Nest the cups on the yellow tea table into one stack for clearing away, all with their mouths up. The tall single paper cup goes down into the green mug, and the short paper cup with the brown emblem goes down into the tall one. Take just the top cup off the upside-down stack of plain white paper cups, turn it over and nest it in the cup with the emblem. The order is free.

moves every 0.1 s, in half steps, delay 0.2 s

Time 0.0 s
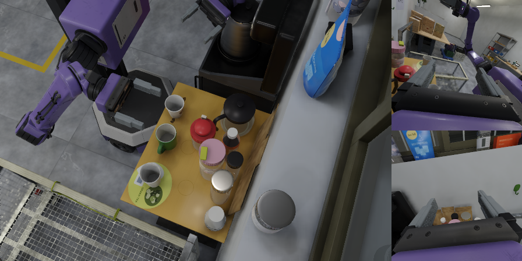C567 R473702350593507463464494407094e368762364 L498739441431507428429474566094e501718555

hold
R496518496504502504500
R487546490511508511500
R477582483520514522500
R471610481529518531500
R469632475534522536500
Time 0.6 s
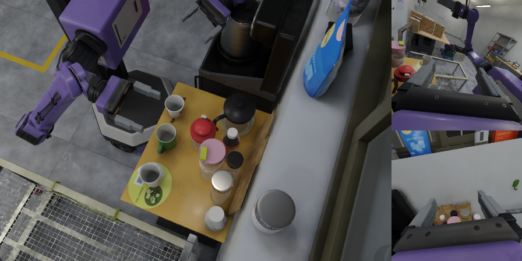C567 R472706349591512461461497408094e367763364 L498739441431507428429474566094e501718555

R467646476540524539500
R467654476542528543500
R467660479545530546500
R467662482543532547500
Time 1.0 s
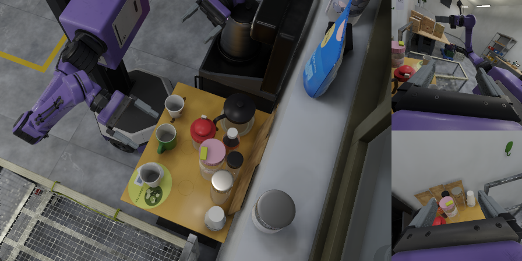C567 R466731345580541455449506414094e363767366 L498739441431507428429474566094e501718555

R470662485543532547500
R473658488539532546500
R476654490535530545490
R480644495529528542500e511484491
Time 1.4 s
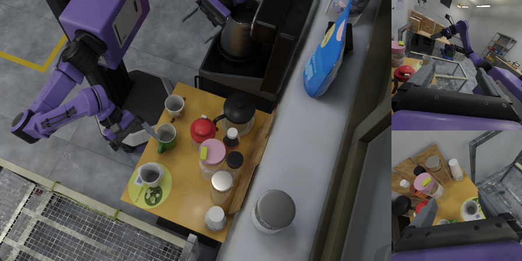C567 R461760342555572457431511429094e361768367 L498739441431507428429474566094e501718555

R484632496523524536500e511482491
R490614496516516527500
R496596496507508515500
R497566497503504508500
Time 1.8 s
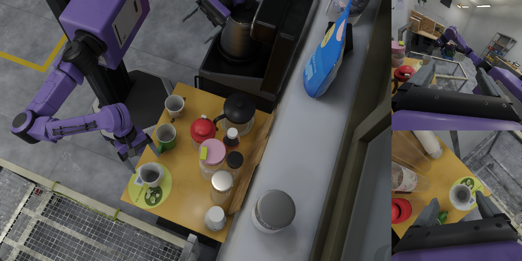C567 R457786340528590465418503443084e363765366 L498739440431507428429474566094e501718555

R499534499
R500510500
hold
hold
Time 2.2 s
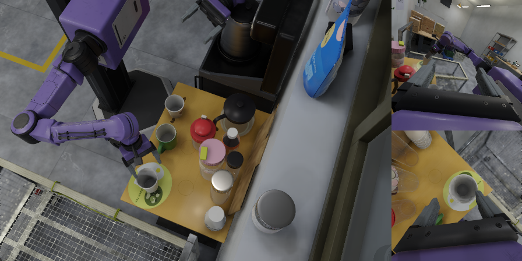C567 R457797340522592466416500445084e363765366 L498739440431507428429474566094e501718555

R499498496
R491498477499504499500
R481500456499510499500
R474502444499514499500
R475508442499514499500
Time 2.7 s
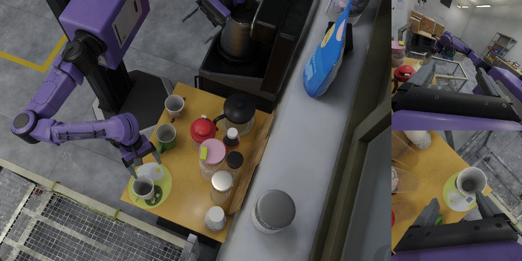C567 R456797339522592466416500446084e363765366 L498739441431507428429474566094e501718555

R487522451
R498538462497506500500
R505548474
R507544482
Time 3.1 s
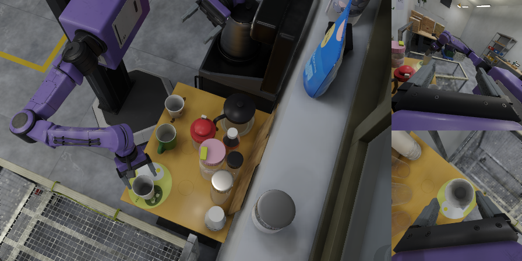C567 R452799329520591464412500452084e361766367 L497739440431507428429474566094e501718555

R505530489
hold
hold
R500500500500500500497
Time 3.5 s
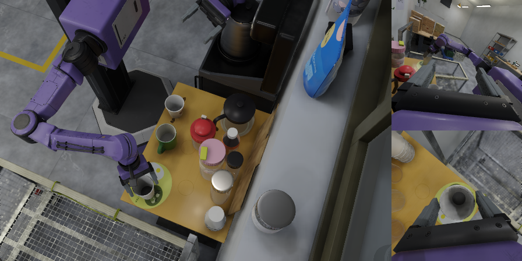C567 R453806325519591463411500454084e362766367 L498739440431507428429474566094e501718555

R500500500500500500496
hold
R500498500500498500497
hold
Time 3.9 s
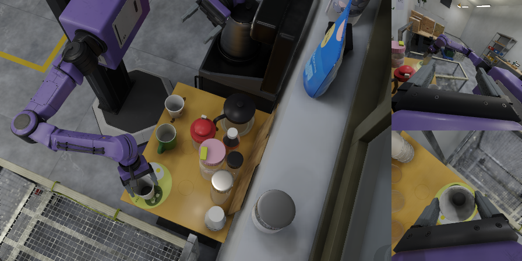C567 R453807324519591463411500454080e362766367 L498739441431507428429474566094e501718555

R500498503500500500497
hold
R500500500500500500497
R500500500
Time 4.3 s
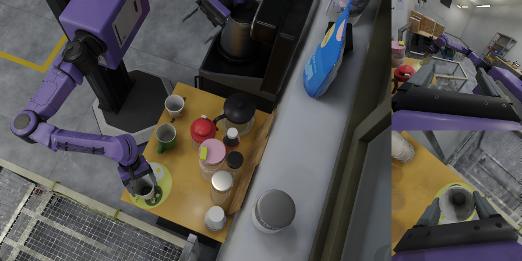C567 R453807324519591463412500453074e362766367 L498739440431507428429474566094e501718555

hold
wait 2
R500500500
R500500500500500500497
R500500500500500500509
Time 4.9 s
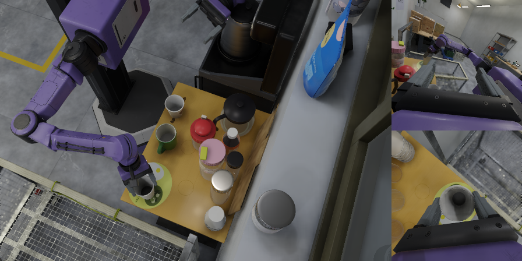C567 R453807325519591463412500453071e362766367 L498739440431507428429474566094e501718555

hold
R500500500500500500497
hold
hold
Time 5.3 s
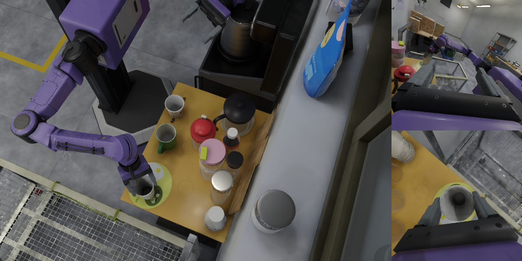C567 R453807325519591463412500453070e362766367 L498739440431507428429474566094e501718555

R500500500500500500496
R500500500500500500509
R500500500500500500497
R500500500500500500509
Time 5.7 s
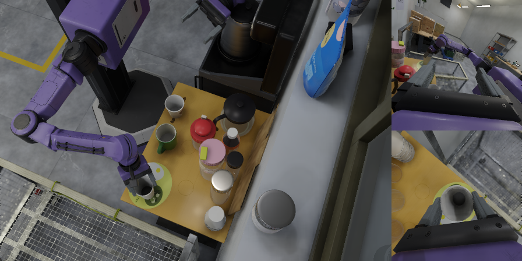C567 R453807325519591463412500453067e362766367 L498739441431507428429474566094e501718555

hold
hold
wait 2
R501466504
R503430511
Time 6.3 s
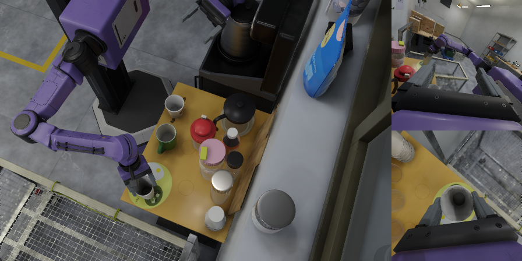C567 R453807325519591463412500453067e362766367 L498739441431507428429474566094e501718555

R507396518500496500500
R510382527500490500500
R516386546500480500500
R526402570500474500500
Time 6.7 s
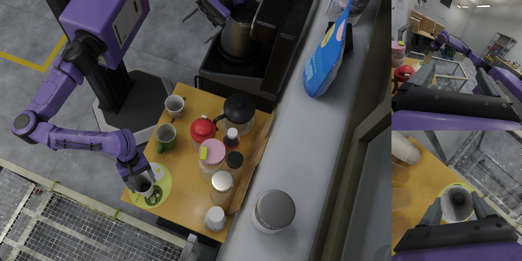C567 R454797326520591463412500452067e364765366 L498739440431507428429474566094e501718555

R535436596500470500500
R541466615500470500500
R544490624500468500500
R544500627500468500500
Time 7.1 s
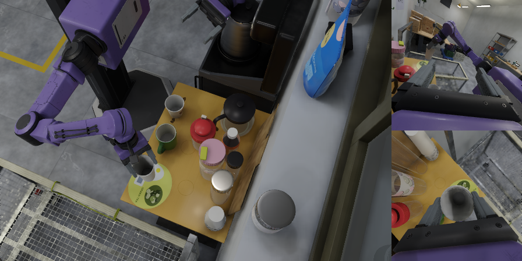C567 R459778340526591467421500438067e369762363 L497739440431507428429474566094e501718555

R544508627503468500500
R543514622503470500500
R537518608503478500500
R530520587500484500500
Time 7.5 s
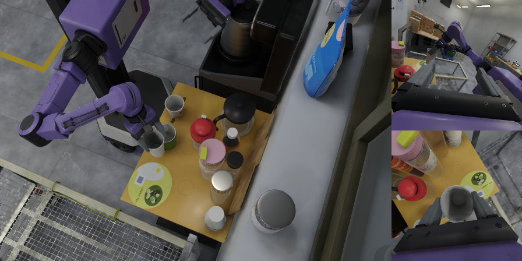C567 R467778363532591472435500424067e375759361 L497739440431507428429474566094e501718555

R518514553
hold
R503502506
hold
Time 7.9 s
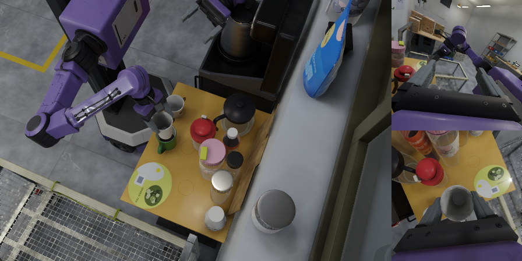C567 R472780376534591475442499419067e380757360 L498739441431507428429474566094e501718555

hold
R500526500
R500552500
R500576500
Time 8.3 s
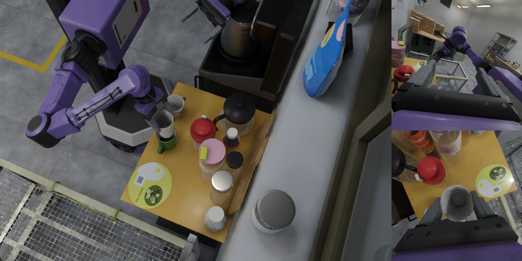C567 R472781377534591475442500419067e380757360 L497739440431507428429474566094e501718555

R500582500
R499580501
R499570501
R499556501
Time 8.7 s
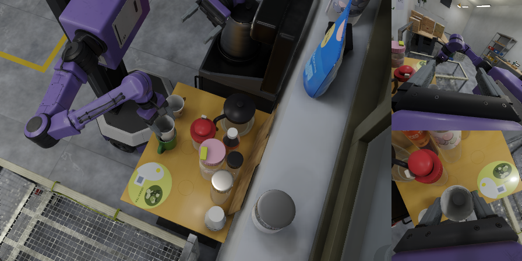C567 R472792377534591475442500419067e377760360 L498739440431507428429474566094e501718555

R500544500
R500528500
hold
hold
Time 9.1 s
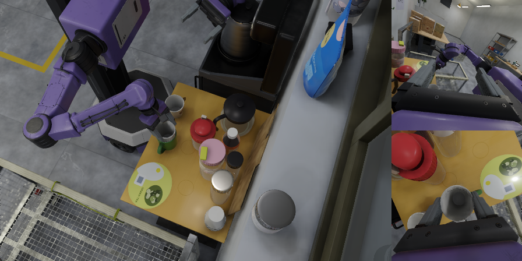C567 R472804377534591475442500419067e375762361 L498739441431507428429474566094e501718555

hold
R500498500500500500519
hold
hold
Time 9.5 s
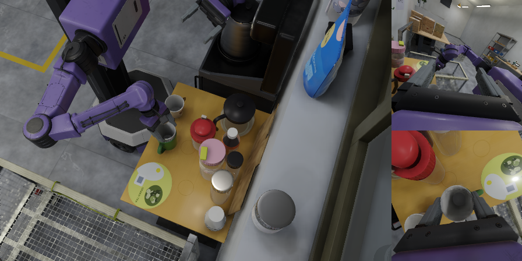C567 R472805377534591475442500419067e375762361 L498739441431507428429474566094e501718555

hold
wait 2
R496472507
R492446517
R496438541503504503500
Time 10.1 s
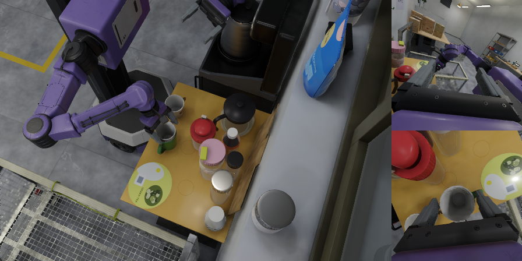C567 R472805377534591475442500419086e375762361 L498739441431507428429474566094e501718555

R504452568506510506500
R514476592509514508500e592468483
R519500607509516511500e610472484
R519522610509516511500
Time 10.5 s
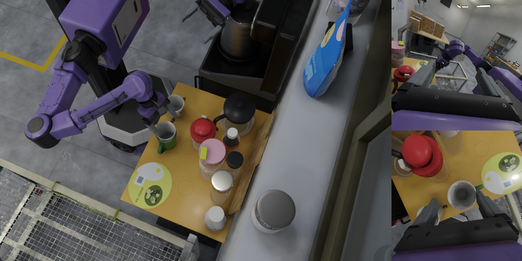C567 R472796383532592476440500420086e380759360 L497739440431507428429474566094e501718555

R518536604507516510500
R515544587507512507500
R512544568504508504500
R506530540
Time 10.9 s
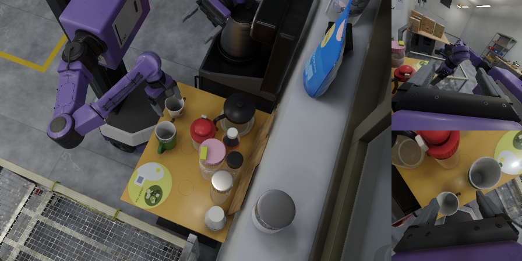C567 R475798402524594477432500427086e401754358 L498739441431507428429474566094e501718555

hold
R500504503503500500500
R500500500
R500500500
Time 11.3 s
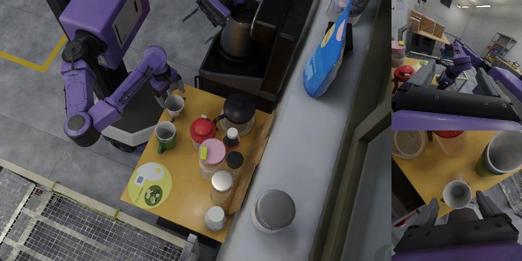C567 R477804411521595478429499429086e411754359 L498739441431507428429474566094e501718555

R501504499
R506524494
R510546490
R511556486
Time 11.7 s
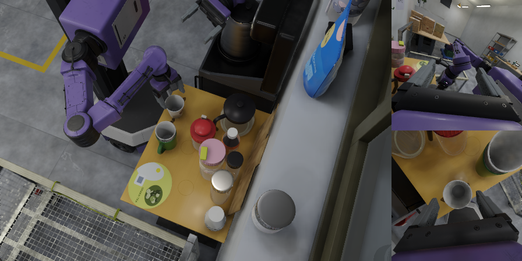C567 R477804411521596479429500429086e411755359 L498739441431507428429474566094e501718555

R510552487
R507532493
R503514497
hold
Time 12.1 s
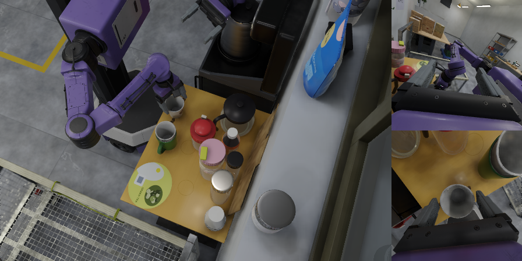C567 R479813409521596479429500429086e410758359 L498739440431507428429474566094e501718555

R500500500499500499497
R500500500500500500496
hold
R500498500500500500497
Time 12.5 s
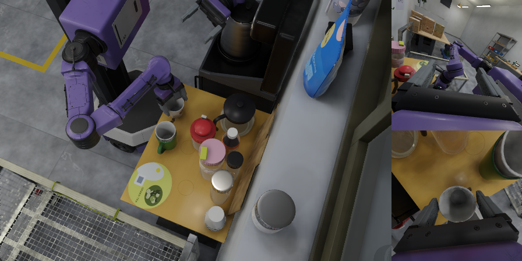C567 R479815409521595479429500429083e410758359 L498739441431507428429474566094e501718555

hold
R500500500500500500497
hold
R500500500500500500497
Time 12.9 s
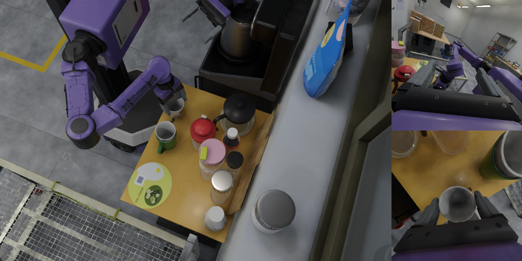C567 R479815409521595479429500429079e410758359 L498739441431507428429474566094e501718555

hold
R499500501500500500497
hold
R500500500
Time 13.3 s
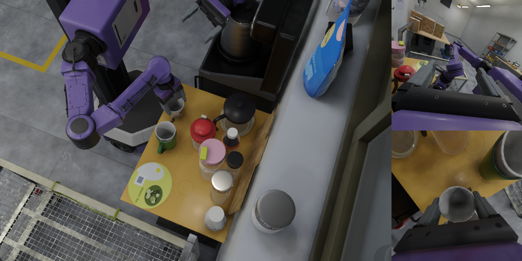C567 R479815409521595479429500429073e410758359 L498739440431507428429474566094e501718555

hold
hold
R500500500500500500497
R500500500500500500496
R500500500500500500509
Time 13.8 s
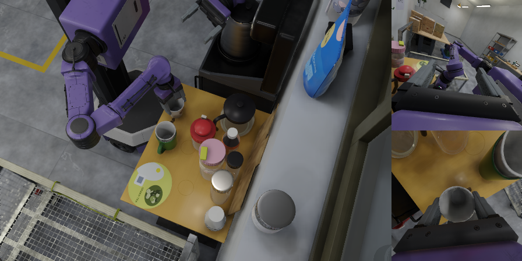C567 R479815409521596479429500429070e410758359 L498739441431507428429474566094e501718555

R500500500500500500497
hold
hold
R500500500500500500496
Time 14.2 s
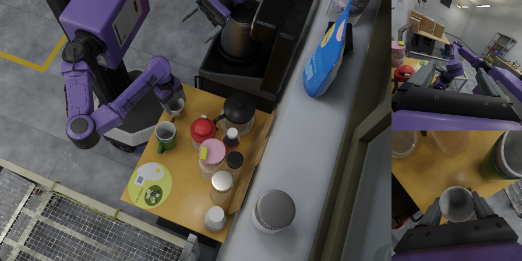C567 R479815409521596479429500429067e410758359 L498739441431507428429474566094e501718555

R500500500500500500509
R500500500500500500497
hold
hold
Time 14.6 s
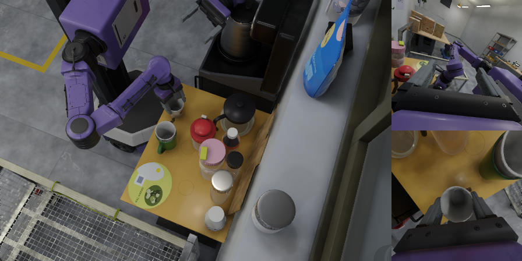C567 R479815409521596479429500429065e410758359 L498739441431507428429474566094e501718555

R500500500500500500496
R500500500500500500509
R500500500500500500497
R500500500500500500496
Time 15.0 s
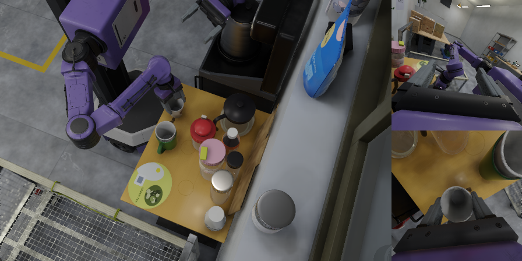C567 R479815409521596479429500429063e410758359 L498739441431507428429474566094e501718555

R500500500500500500509
R500500500500500500509
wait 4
R499466499
R499432496
R498398493500496500500
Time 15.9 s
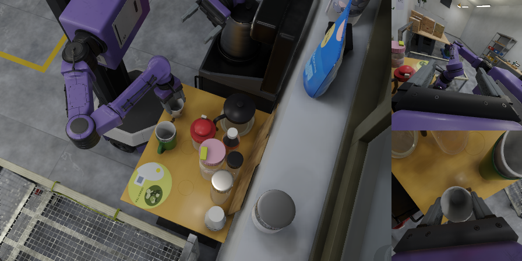C567 R479813409521596479429500429063e410758359 L498739440431507428429474566094e501718555

R497384492500494500500
R497376483500490500500
R494380472500488500500
R488404441499488501500
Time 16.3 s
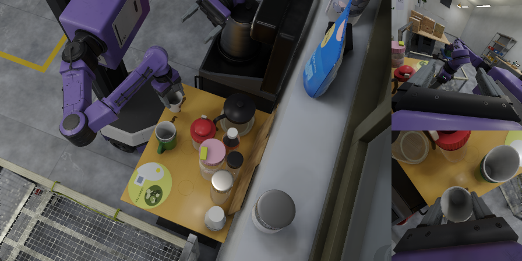C567 R479793407522595480432500427063e407751359 L498739441431507428429474566094e501718555

R482434413499488501500
R477470391500488500500
R474496386500488500500
R477514397500490500500
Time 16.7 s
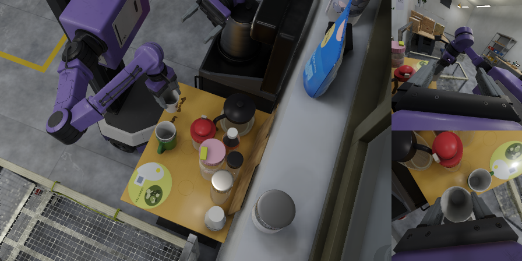C567 R476780396523596482437500422063e400748359 L498739441431507428429474566094e501718555

R482520418497494500500
R489516451
R495508479
hold
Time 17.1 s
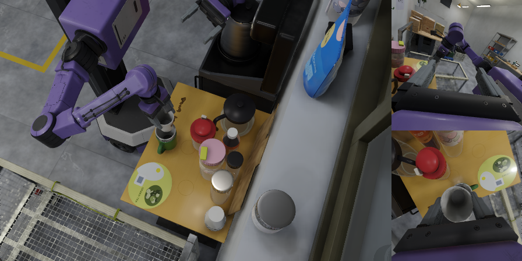C567 R472782378524595483442500419063e385754359 L497739440431507428429474566094e501718555

R500500500500500500500
hold
R500504500
R500526500
R500552500
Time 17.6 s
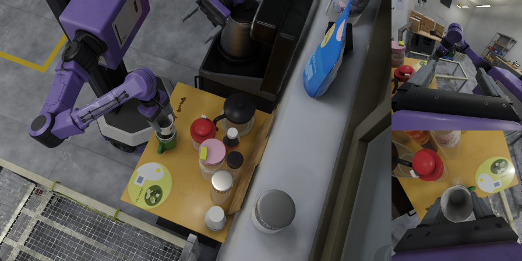C567 R472782377524595482442500419063e384755359 L498739441431507428429474566094e501718555

R500568500
R500570500
R499560501
R499548501
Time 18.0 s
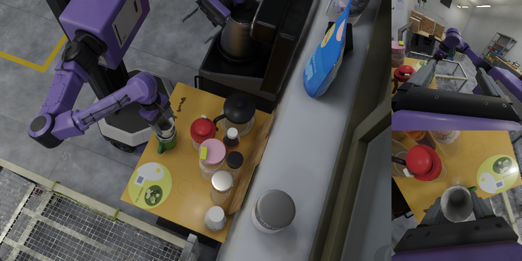C567 R472792377524595482442500419063e381758359 L498739441431507428429474566094e501718555

R500528500
R500512500
hold
hold
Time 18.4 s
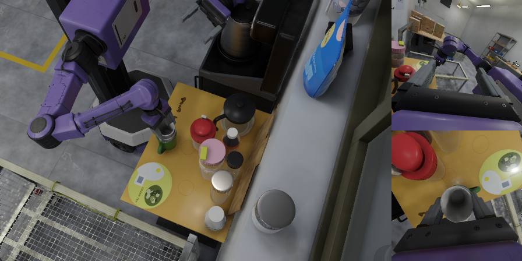C567 R472799377524595483442500419063e380759360 L498739441431507428429474566094e501718555

R500498500500500500523
R500500500
hold
hold
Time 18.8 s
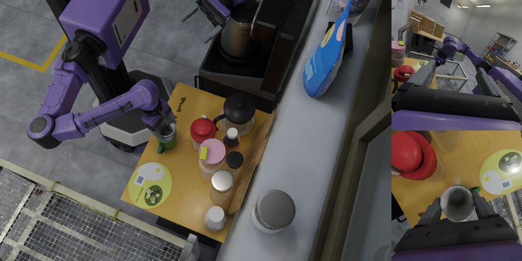C567 R472800377524595483442500419084e380759360 L498739441431507428429474566094e501718555

hold
hold
R499464501
R497430497
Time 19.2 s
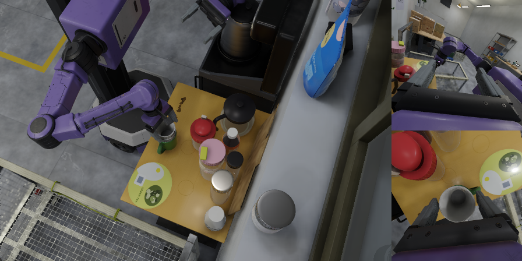C567 R472800377524595483442500419086e380759360 L498739440431507428429474566094e501718555

R500414477
R504428450497496497500
R513456415490488485500
R520482391481480471500
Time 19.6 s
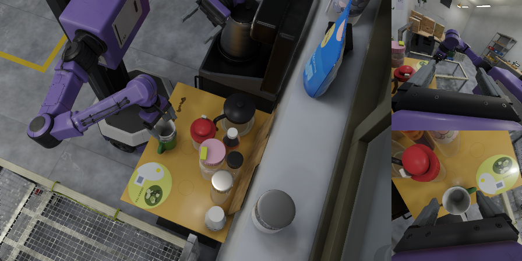C567 R472788375525595482442500419086e381758359 L498739441431507428429474566094e501718555

R524498378468480455500
R525500379458486445500e410544532
R528496382454494436500e413540541
R528492385455500431500
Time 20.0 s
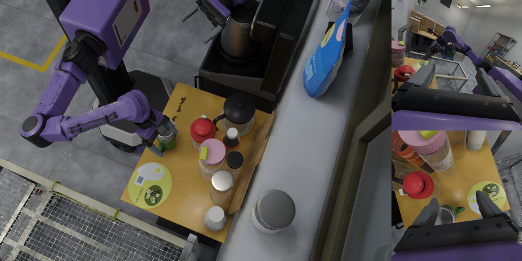C567 R476785355545586474451499413086e373761362 L498739440431507428429474566094e501718555

R528490385458500426500
R527492386464494423488
R528492388466484423500
R531498393471474427500
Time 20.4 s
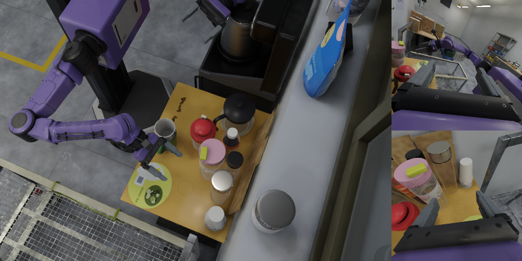C567 R481783334574550455450496413083e359768369 L498739441431507428429474566094e501718555

R538510403475466440500
R547522412481462456500
R563536421490462479500
R575544431499466496500
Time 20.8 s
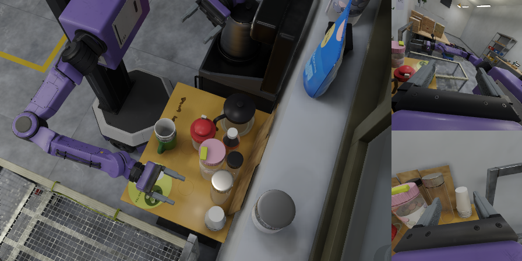C567 R487784314593508464464499407074e358775370 L497739440431507428429474566094e501718555

R583546452504474507500e644416453
R579540471506480511500e635430470
R554526488
hold
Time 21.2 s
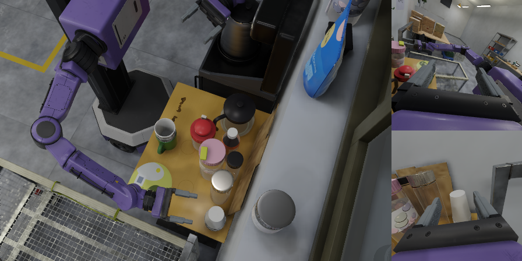C567 R502792302599505485485499401074e385760359 L498739440431507428429474566094e501718555

hold
hold
hold
R523504497
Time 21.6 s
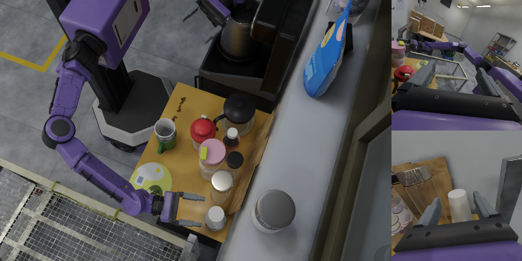C567 R505794302599507486486500401074e391758358 L497739440431507428429474566094e501718555

R544506495
R559506493
R562506493
R555502495500500500500
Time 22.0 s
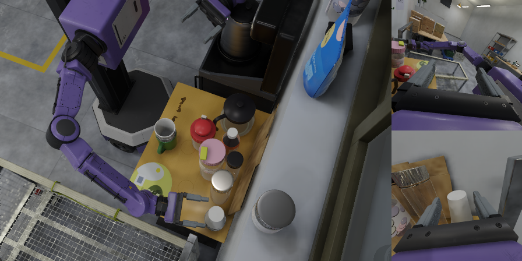C567 R510794301599507487486500401074e395757358 L497739440431507428429474566094e501718555

R544500495
R527498498
R513498498
hold
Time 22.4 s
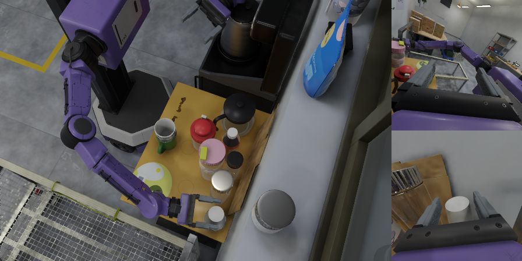C567 R519795300599507487487500401074e406757358 L498739440431507428429474566094e501718555

R500500500500500500497
R499500501500500500496
hold
R500500500500500500497
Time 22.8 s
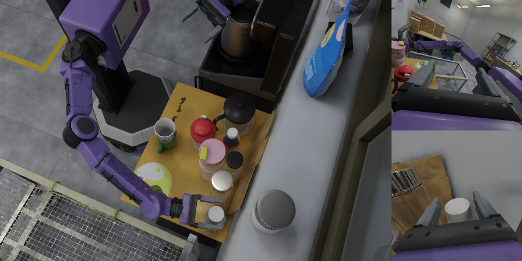C567 R520795300599507487487500401070e408758358 L498739440431507428429474566094e501718555

hold
R500500500500500500497
hold
R500498500500500500497
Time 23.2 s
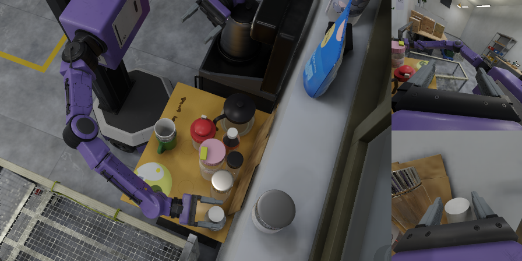C567 R520795300599507487487500401064e408758358 L498739440431507428429474566094e501718555

hold
R500500500500500500497
hold
R499500501500500500497
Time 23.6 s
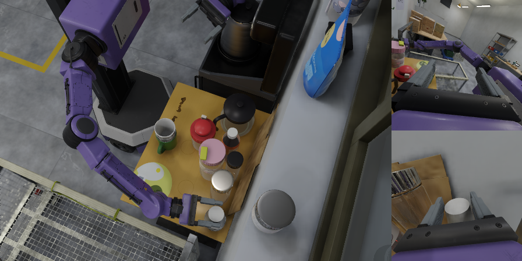C567 R520795300599507487487500401058e408758358 L498739440431507428429474566094e501718555

hold
R500498500500500500497
hold
hold
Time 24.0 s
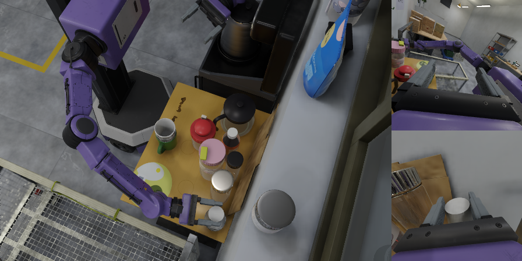C567 R520795300599507487487500401052e408758358 L498739440431507428429474566094e501718555

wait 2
R500496500
R500494500
R500492500
R499492501
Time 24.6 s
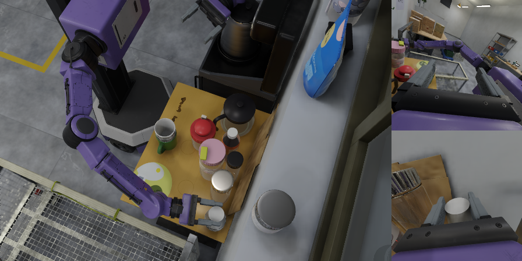C567 R520795300599507487487500401052e408758358 L498739440431507428429474566094e501718555

R499490501
R500488500
R500484500
R500488500500500500497
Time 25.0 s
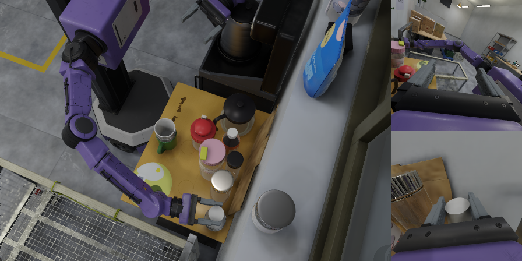C567 R520793300599507487487500401052e408757358 L498739440431507428429474566094e501718555

R500494500500500500509
hold
R500500500
hold
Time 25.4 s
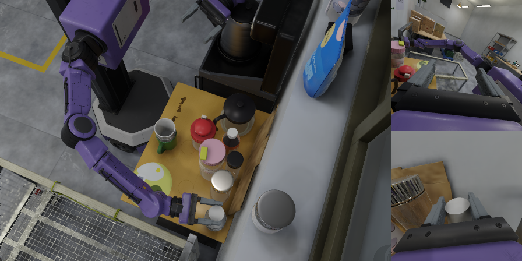C567 R520791300599507487487500401052e407756358 L498739441431507428429474566094e501718555

hold
R500500500500500500497
R500500500500500500509
hold
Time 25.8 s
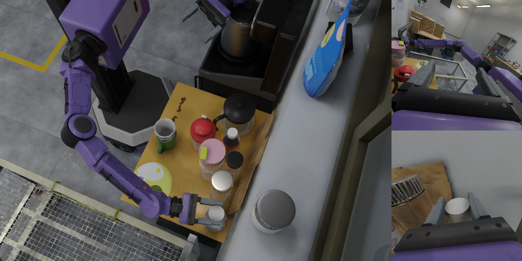C567 R520792300599507487487500401051e407756358 L498739440431507428429474566094e501718555

R500498500500500500497
R499498501500500500509
hold
hold
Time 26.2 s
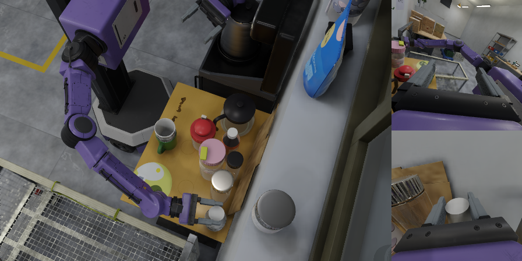C567 R520792300599507487487500401050e407756358 L498739440431507428429474566094e501718555

R500468500
R500432500
R500394500
R496376501
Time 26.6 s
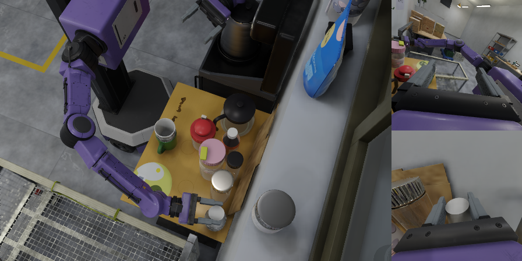C567 R520789300599507487487500401050e407755358 L498739440431507428429474566094e501718555

R483374503497498497500
R465388505493494493500
R442418508479488490500
R424446512462480488500
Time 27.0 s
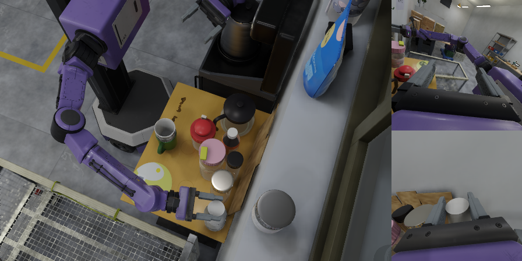C567 R518767300599506487487499401050e402747359 L498739441431507428429474566094e501718555

R414474522442474488500
R411494534428470485500
R417510545416468483500
R423520556411468477500
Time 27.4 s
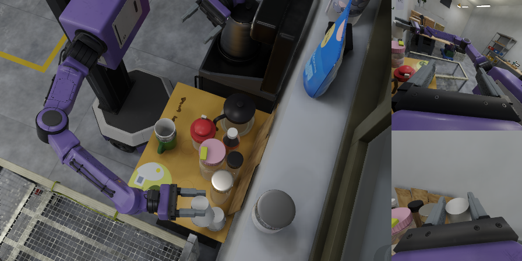C567 R503758304600497501500468405050e386750359 L497739440431507428429474566094e501718555

R432526565405468475500
R439532572402470469500
R449534579399472466500
R456536585400474462497
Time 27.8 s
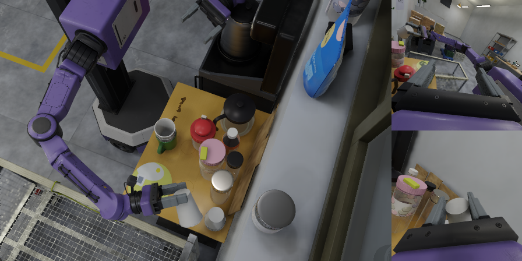C567 R492761313597490521507426433050e380758360 L498739440431507428429474566094e501718555

R463536590403474459496
R469536592406476456509
R474536592407478452497
R476538594412480448496e482530510
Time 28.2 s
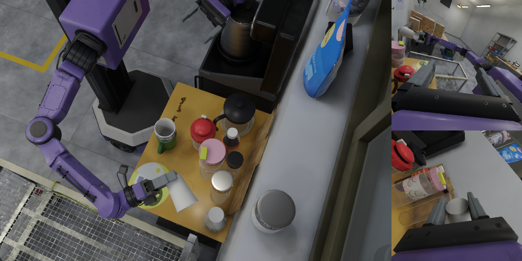C567 R484768328589488543493401487048e375767361 L498739440431507428429474566094e501718555

R477538592414482445509
R479538594419482443500
R479538594421482440497
R480538595427482440509
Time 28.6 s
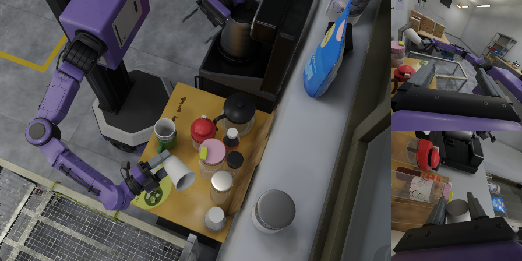C567 R480774344580489559461416537048e371773363 L498739440431507428429474566094e501718555

R480538595433484440500
R482538594438484440500e483532517
R480540592445484444500
R482542591453486451500
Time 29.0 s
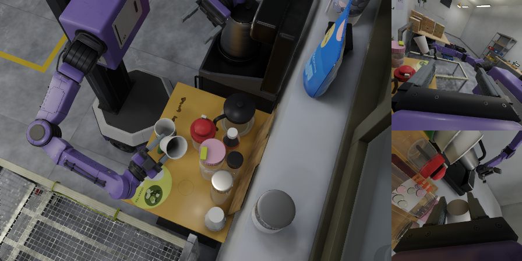C567 R477781361569491572432459561048e368781366 L498739440431507428429474566094e501718555

R484538582467488465500
R488534569481492479500
R492522543
R495512520
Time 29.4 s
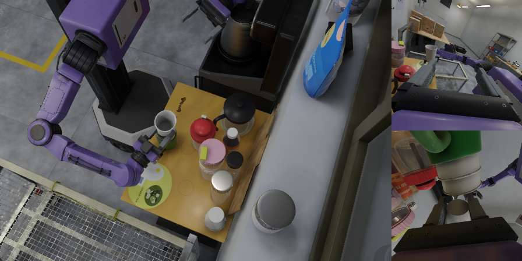C567 R474789379560493580420499560047e365788371 L498739441431507428429474566094e501718555

hold
R500500500
hold
hold
hold
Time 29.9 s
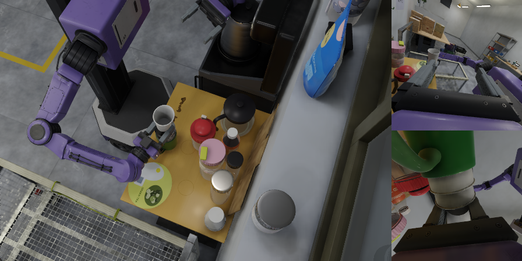C567 R473791381559493580420500560047e364789372 L498739440431507428429474566094e501718555

R482498513
R464496526
R455498532
R459500530500498497510
R476502519501498499503
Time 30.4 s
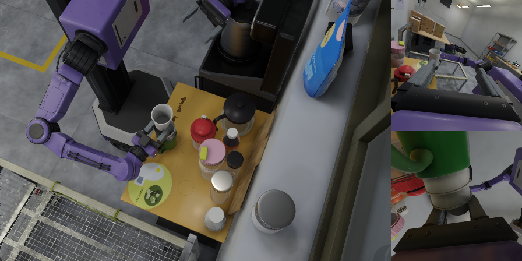C567 R469790384560493580420500560047e359792376 L498739440431507428429474566094e501718555

R489502509500498500497
hold
R500500500500500500503
hold
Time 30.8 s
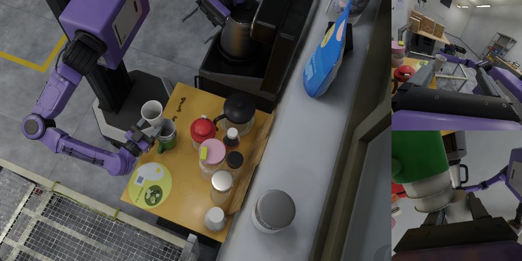C567 R465791387559493580420500559055e356793378 L498739440431507428429474566094e501718555

R500500500500500500503
hold
R500500500500500500503
hold
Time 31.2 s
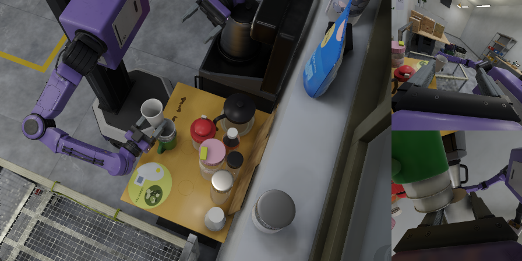C567 R465791387559493580420500560061e356793378 L498739441431507428429474566094e501718555

R500500500500500500503
hold
R500500500500500500504
hold
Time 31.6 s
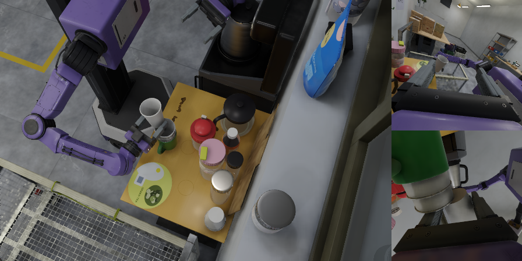C567 R465791387559493580420500559067e356793378 L498739441431507428429474566094e501718555

R500498500500500500515
hold
hold
hold
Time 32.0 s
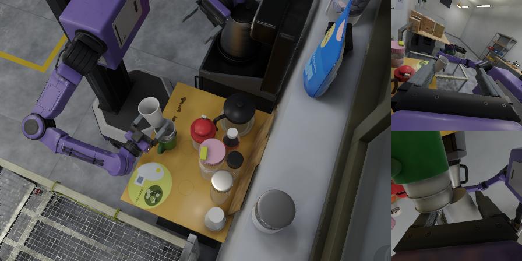C567 R465791387559493580420500560086e356793378 L498739440431507428429474566094e501718555

R503500500
R504500499500500500497
hold
R501500499500500500497
hold
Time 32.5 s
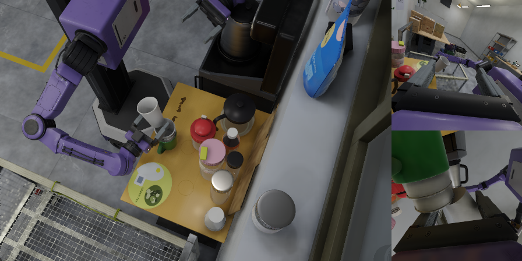C567 R466790387559493580420500559083e357792378 L498739441431507428429474566094e501718555

R500500500500500500497
hold
R500500500500500500497
hold
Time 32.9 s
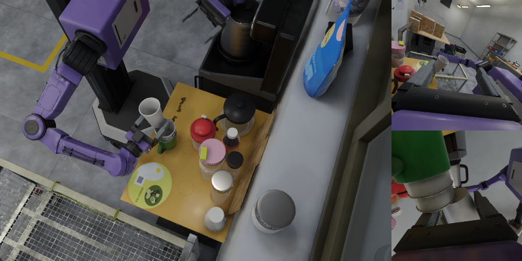C567 R466790387559493580420500559077e357792378 L498739441431507428429474566094e501718555

R500500500500500500497
hold
R500500500500500500497
hold
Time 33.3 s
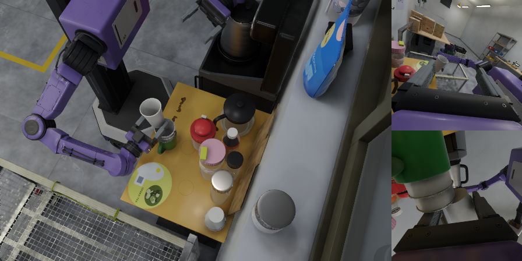C567 R466791387559493580420500559071e357792378 L498739440431507428429474566094e501718555

R500500500500500500497
hold
R500500500500500500497
hold
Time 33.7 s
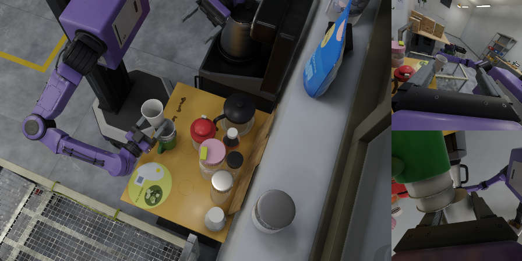C567 R466791386559493580420500559065e357792378 L498739440431507428429474566094e501718555

R500500500499500499497
hold
R499500501500500500497
hold
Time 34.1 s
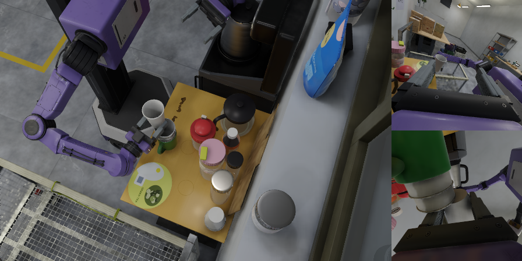C567 R466791386559493580420500559059e357792378 L498739440431507428429474566094e501718555

hold
hold
hold
hold
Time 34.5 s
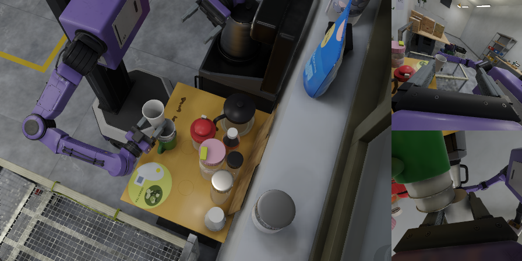C567 R466791387559493580420500559056e357792378 L498739440431507428429474566094e501718555

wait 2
R501500501500500500497
R501500501500500500509
hold
R500498500500500500497
R500498500500500500496
R500500500500500500509
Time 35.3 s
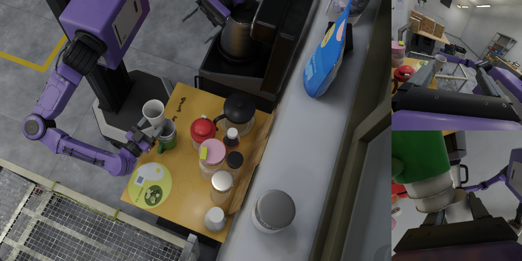C567 R466791387559493580420500559055e357792378 L498739441431507428429474566094e501718555

R500500500500500500497
R500500500500500500496
R500500500500500500509
R500500500500500500497
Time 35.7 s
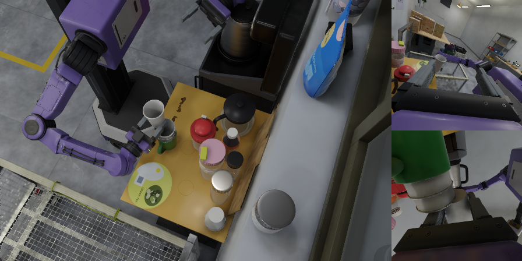C567 R466791387559493580420500559054e357792378 L498739441431507428429474566094e501718555

R500500500500500500496
R500500500500500500509
R500500500500500500509
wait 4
R504488496
R513478490
R527480478
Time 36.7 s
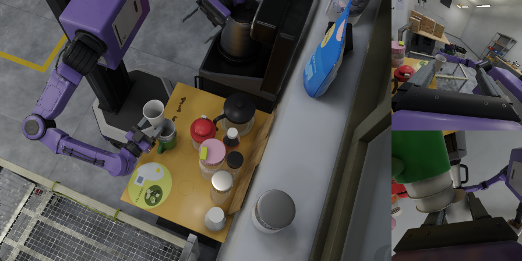C567 R466791387559493580420500559053e357792378 L498739441431507428429474566094e501718555

R536492471e535486470
R535508473
R524520481
R511518491
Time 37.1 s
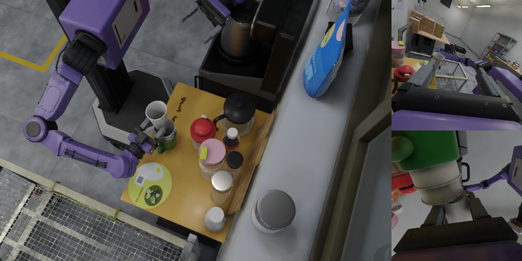C567 R470788383559493581419500559053e361790374 L497739441431507428429474566094e501718555

R503510497
hold
hold
R500500500500500500510
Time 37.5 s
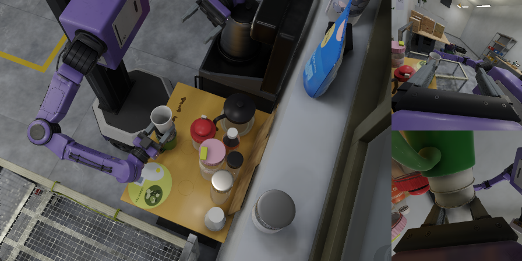C567 R473790381559493580420500559053e364789372 L498739440431507428429474566094e501718555

R499500501500500500503
hold
hold
R500500500500500500503
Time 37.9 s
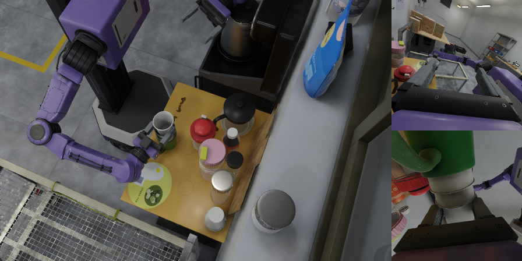C567 R473791381559493580420500559060e364789372 L498739440431507428429474566094e501718555

hold
hold
hold
R500498500500500500503
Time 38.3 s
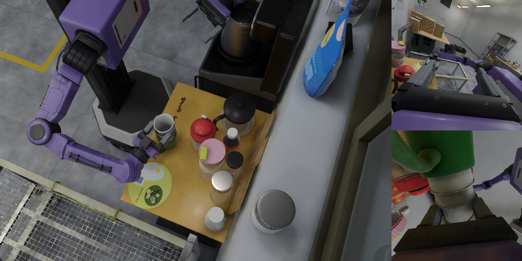C567 R473791381559493580420500559063e364789372 L498739440431507428429474566094e501718555

hold
R500500500500500500503
hold
R500500500500500500517
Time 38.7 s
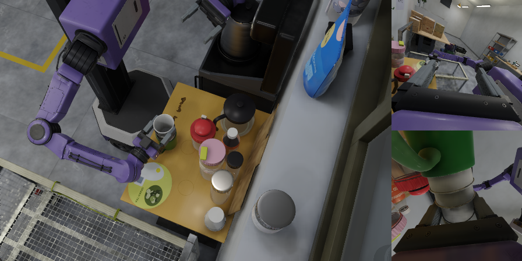C567 R473790381559493580420500559069e364789372 L498739440431507428429474566094e501718555

hold
hold
hold
R490480487
R478460473
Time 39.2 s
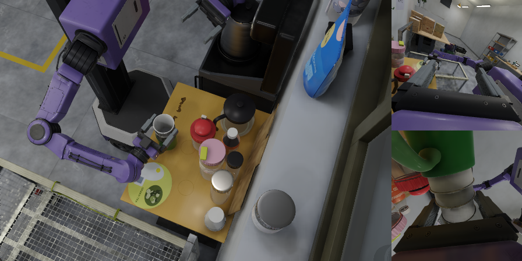C567 R473791381559493580420500560086e364789372 L498739440431507428429474566094e501718555

R465444455
R458440445
R458442443
R462450447
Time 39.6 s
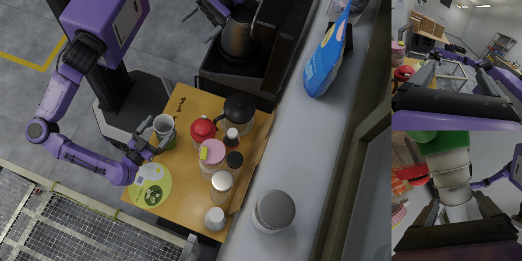C567 R469783375560493580420500560086e363788372 L498739441431507428429474566094e501718555

R475468465
hold
hold
hold
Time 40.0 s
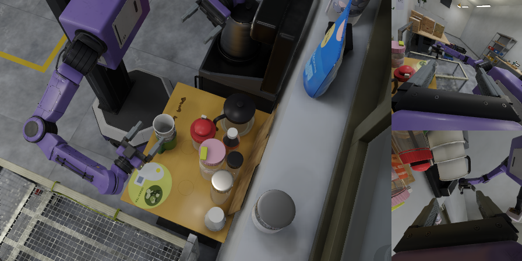C567 R462776367560493580420500560086e362786372 L498739440431507428429474566094e501718555

hold
hold
hold
hold
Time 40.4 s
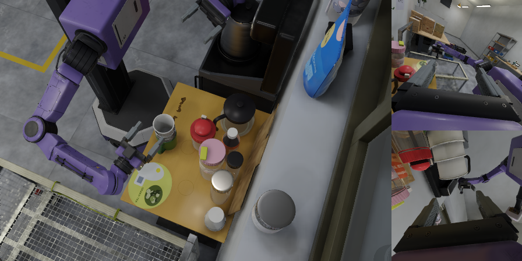C567 R462776367559493580420500559086e362786372 L498739440431507428429474566094e501718555

hold
hold
hold
hold
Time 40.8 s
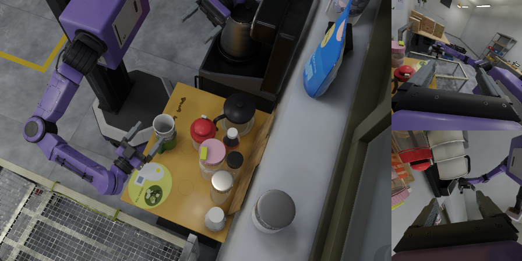C567 R462776367559493580420500559086e362786372 L498739440431507428429474566094e501718555

done
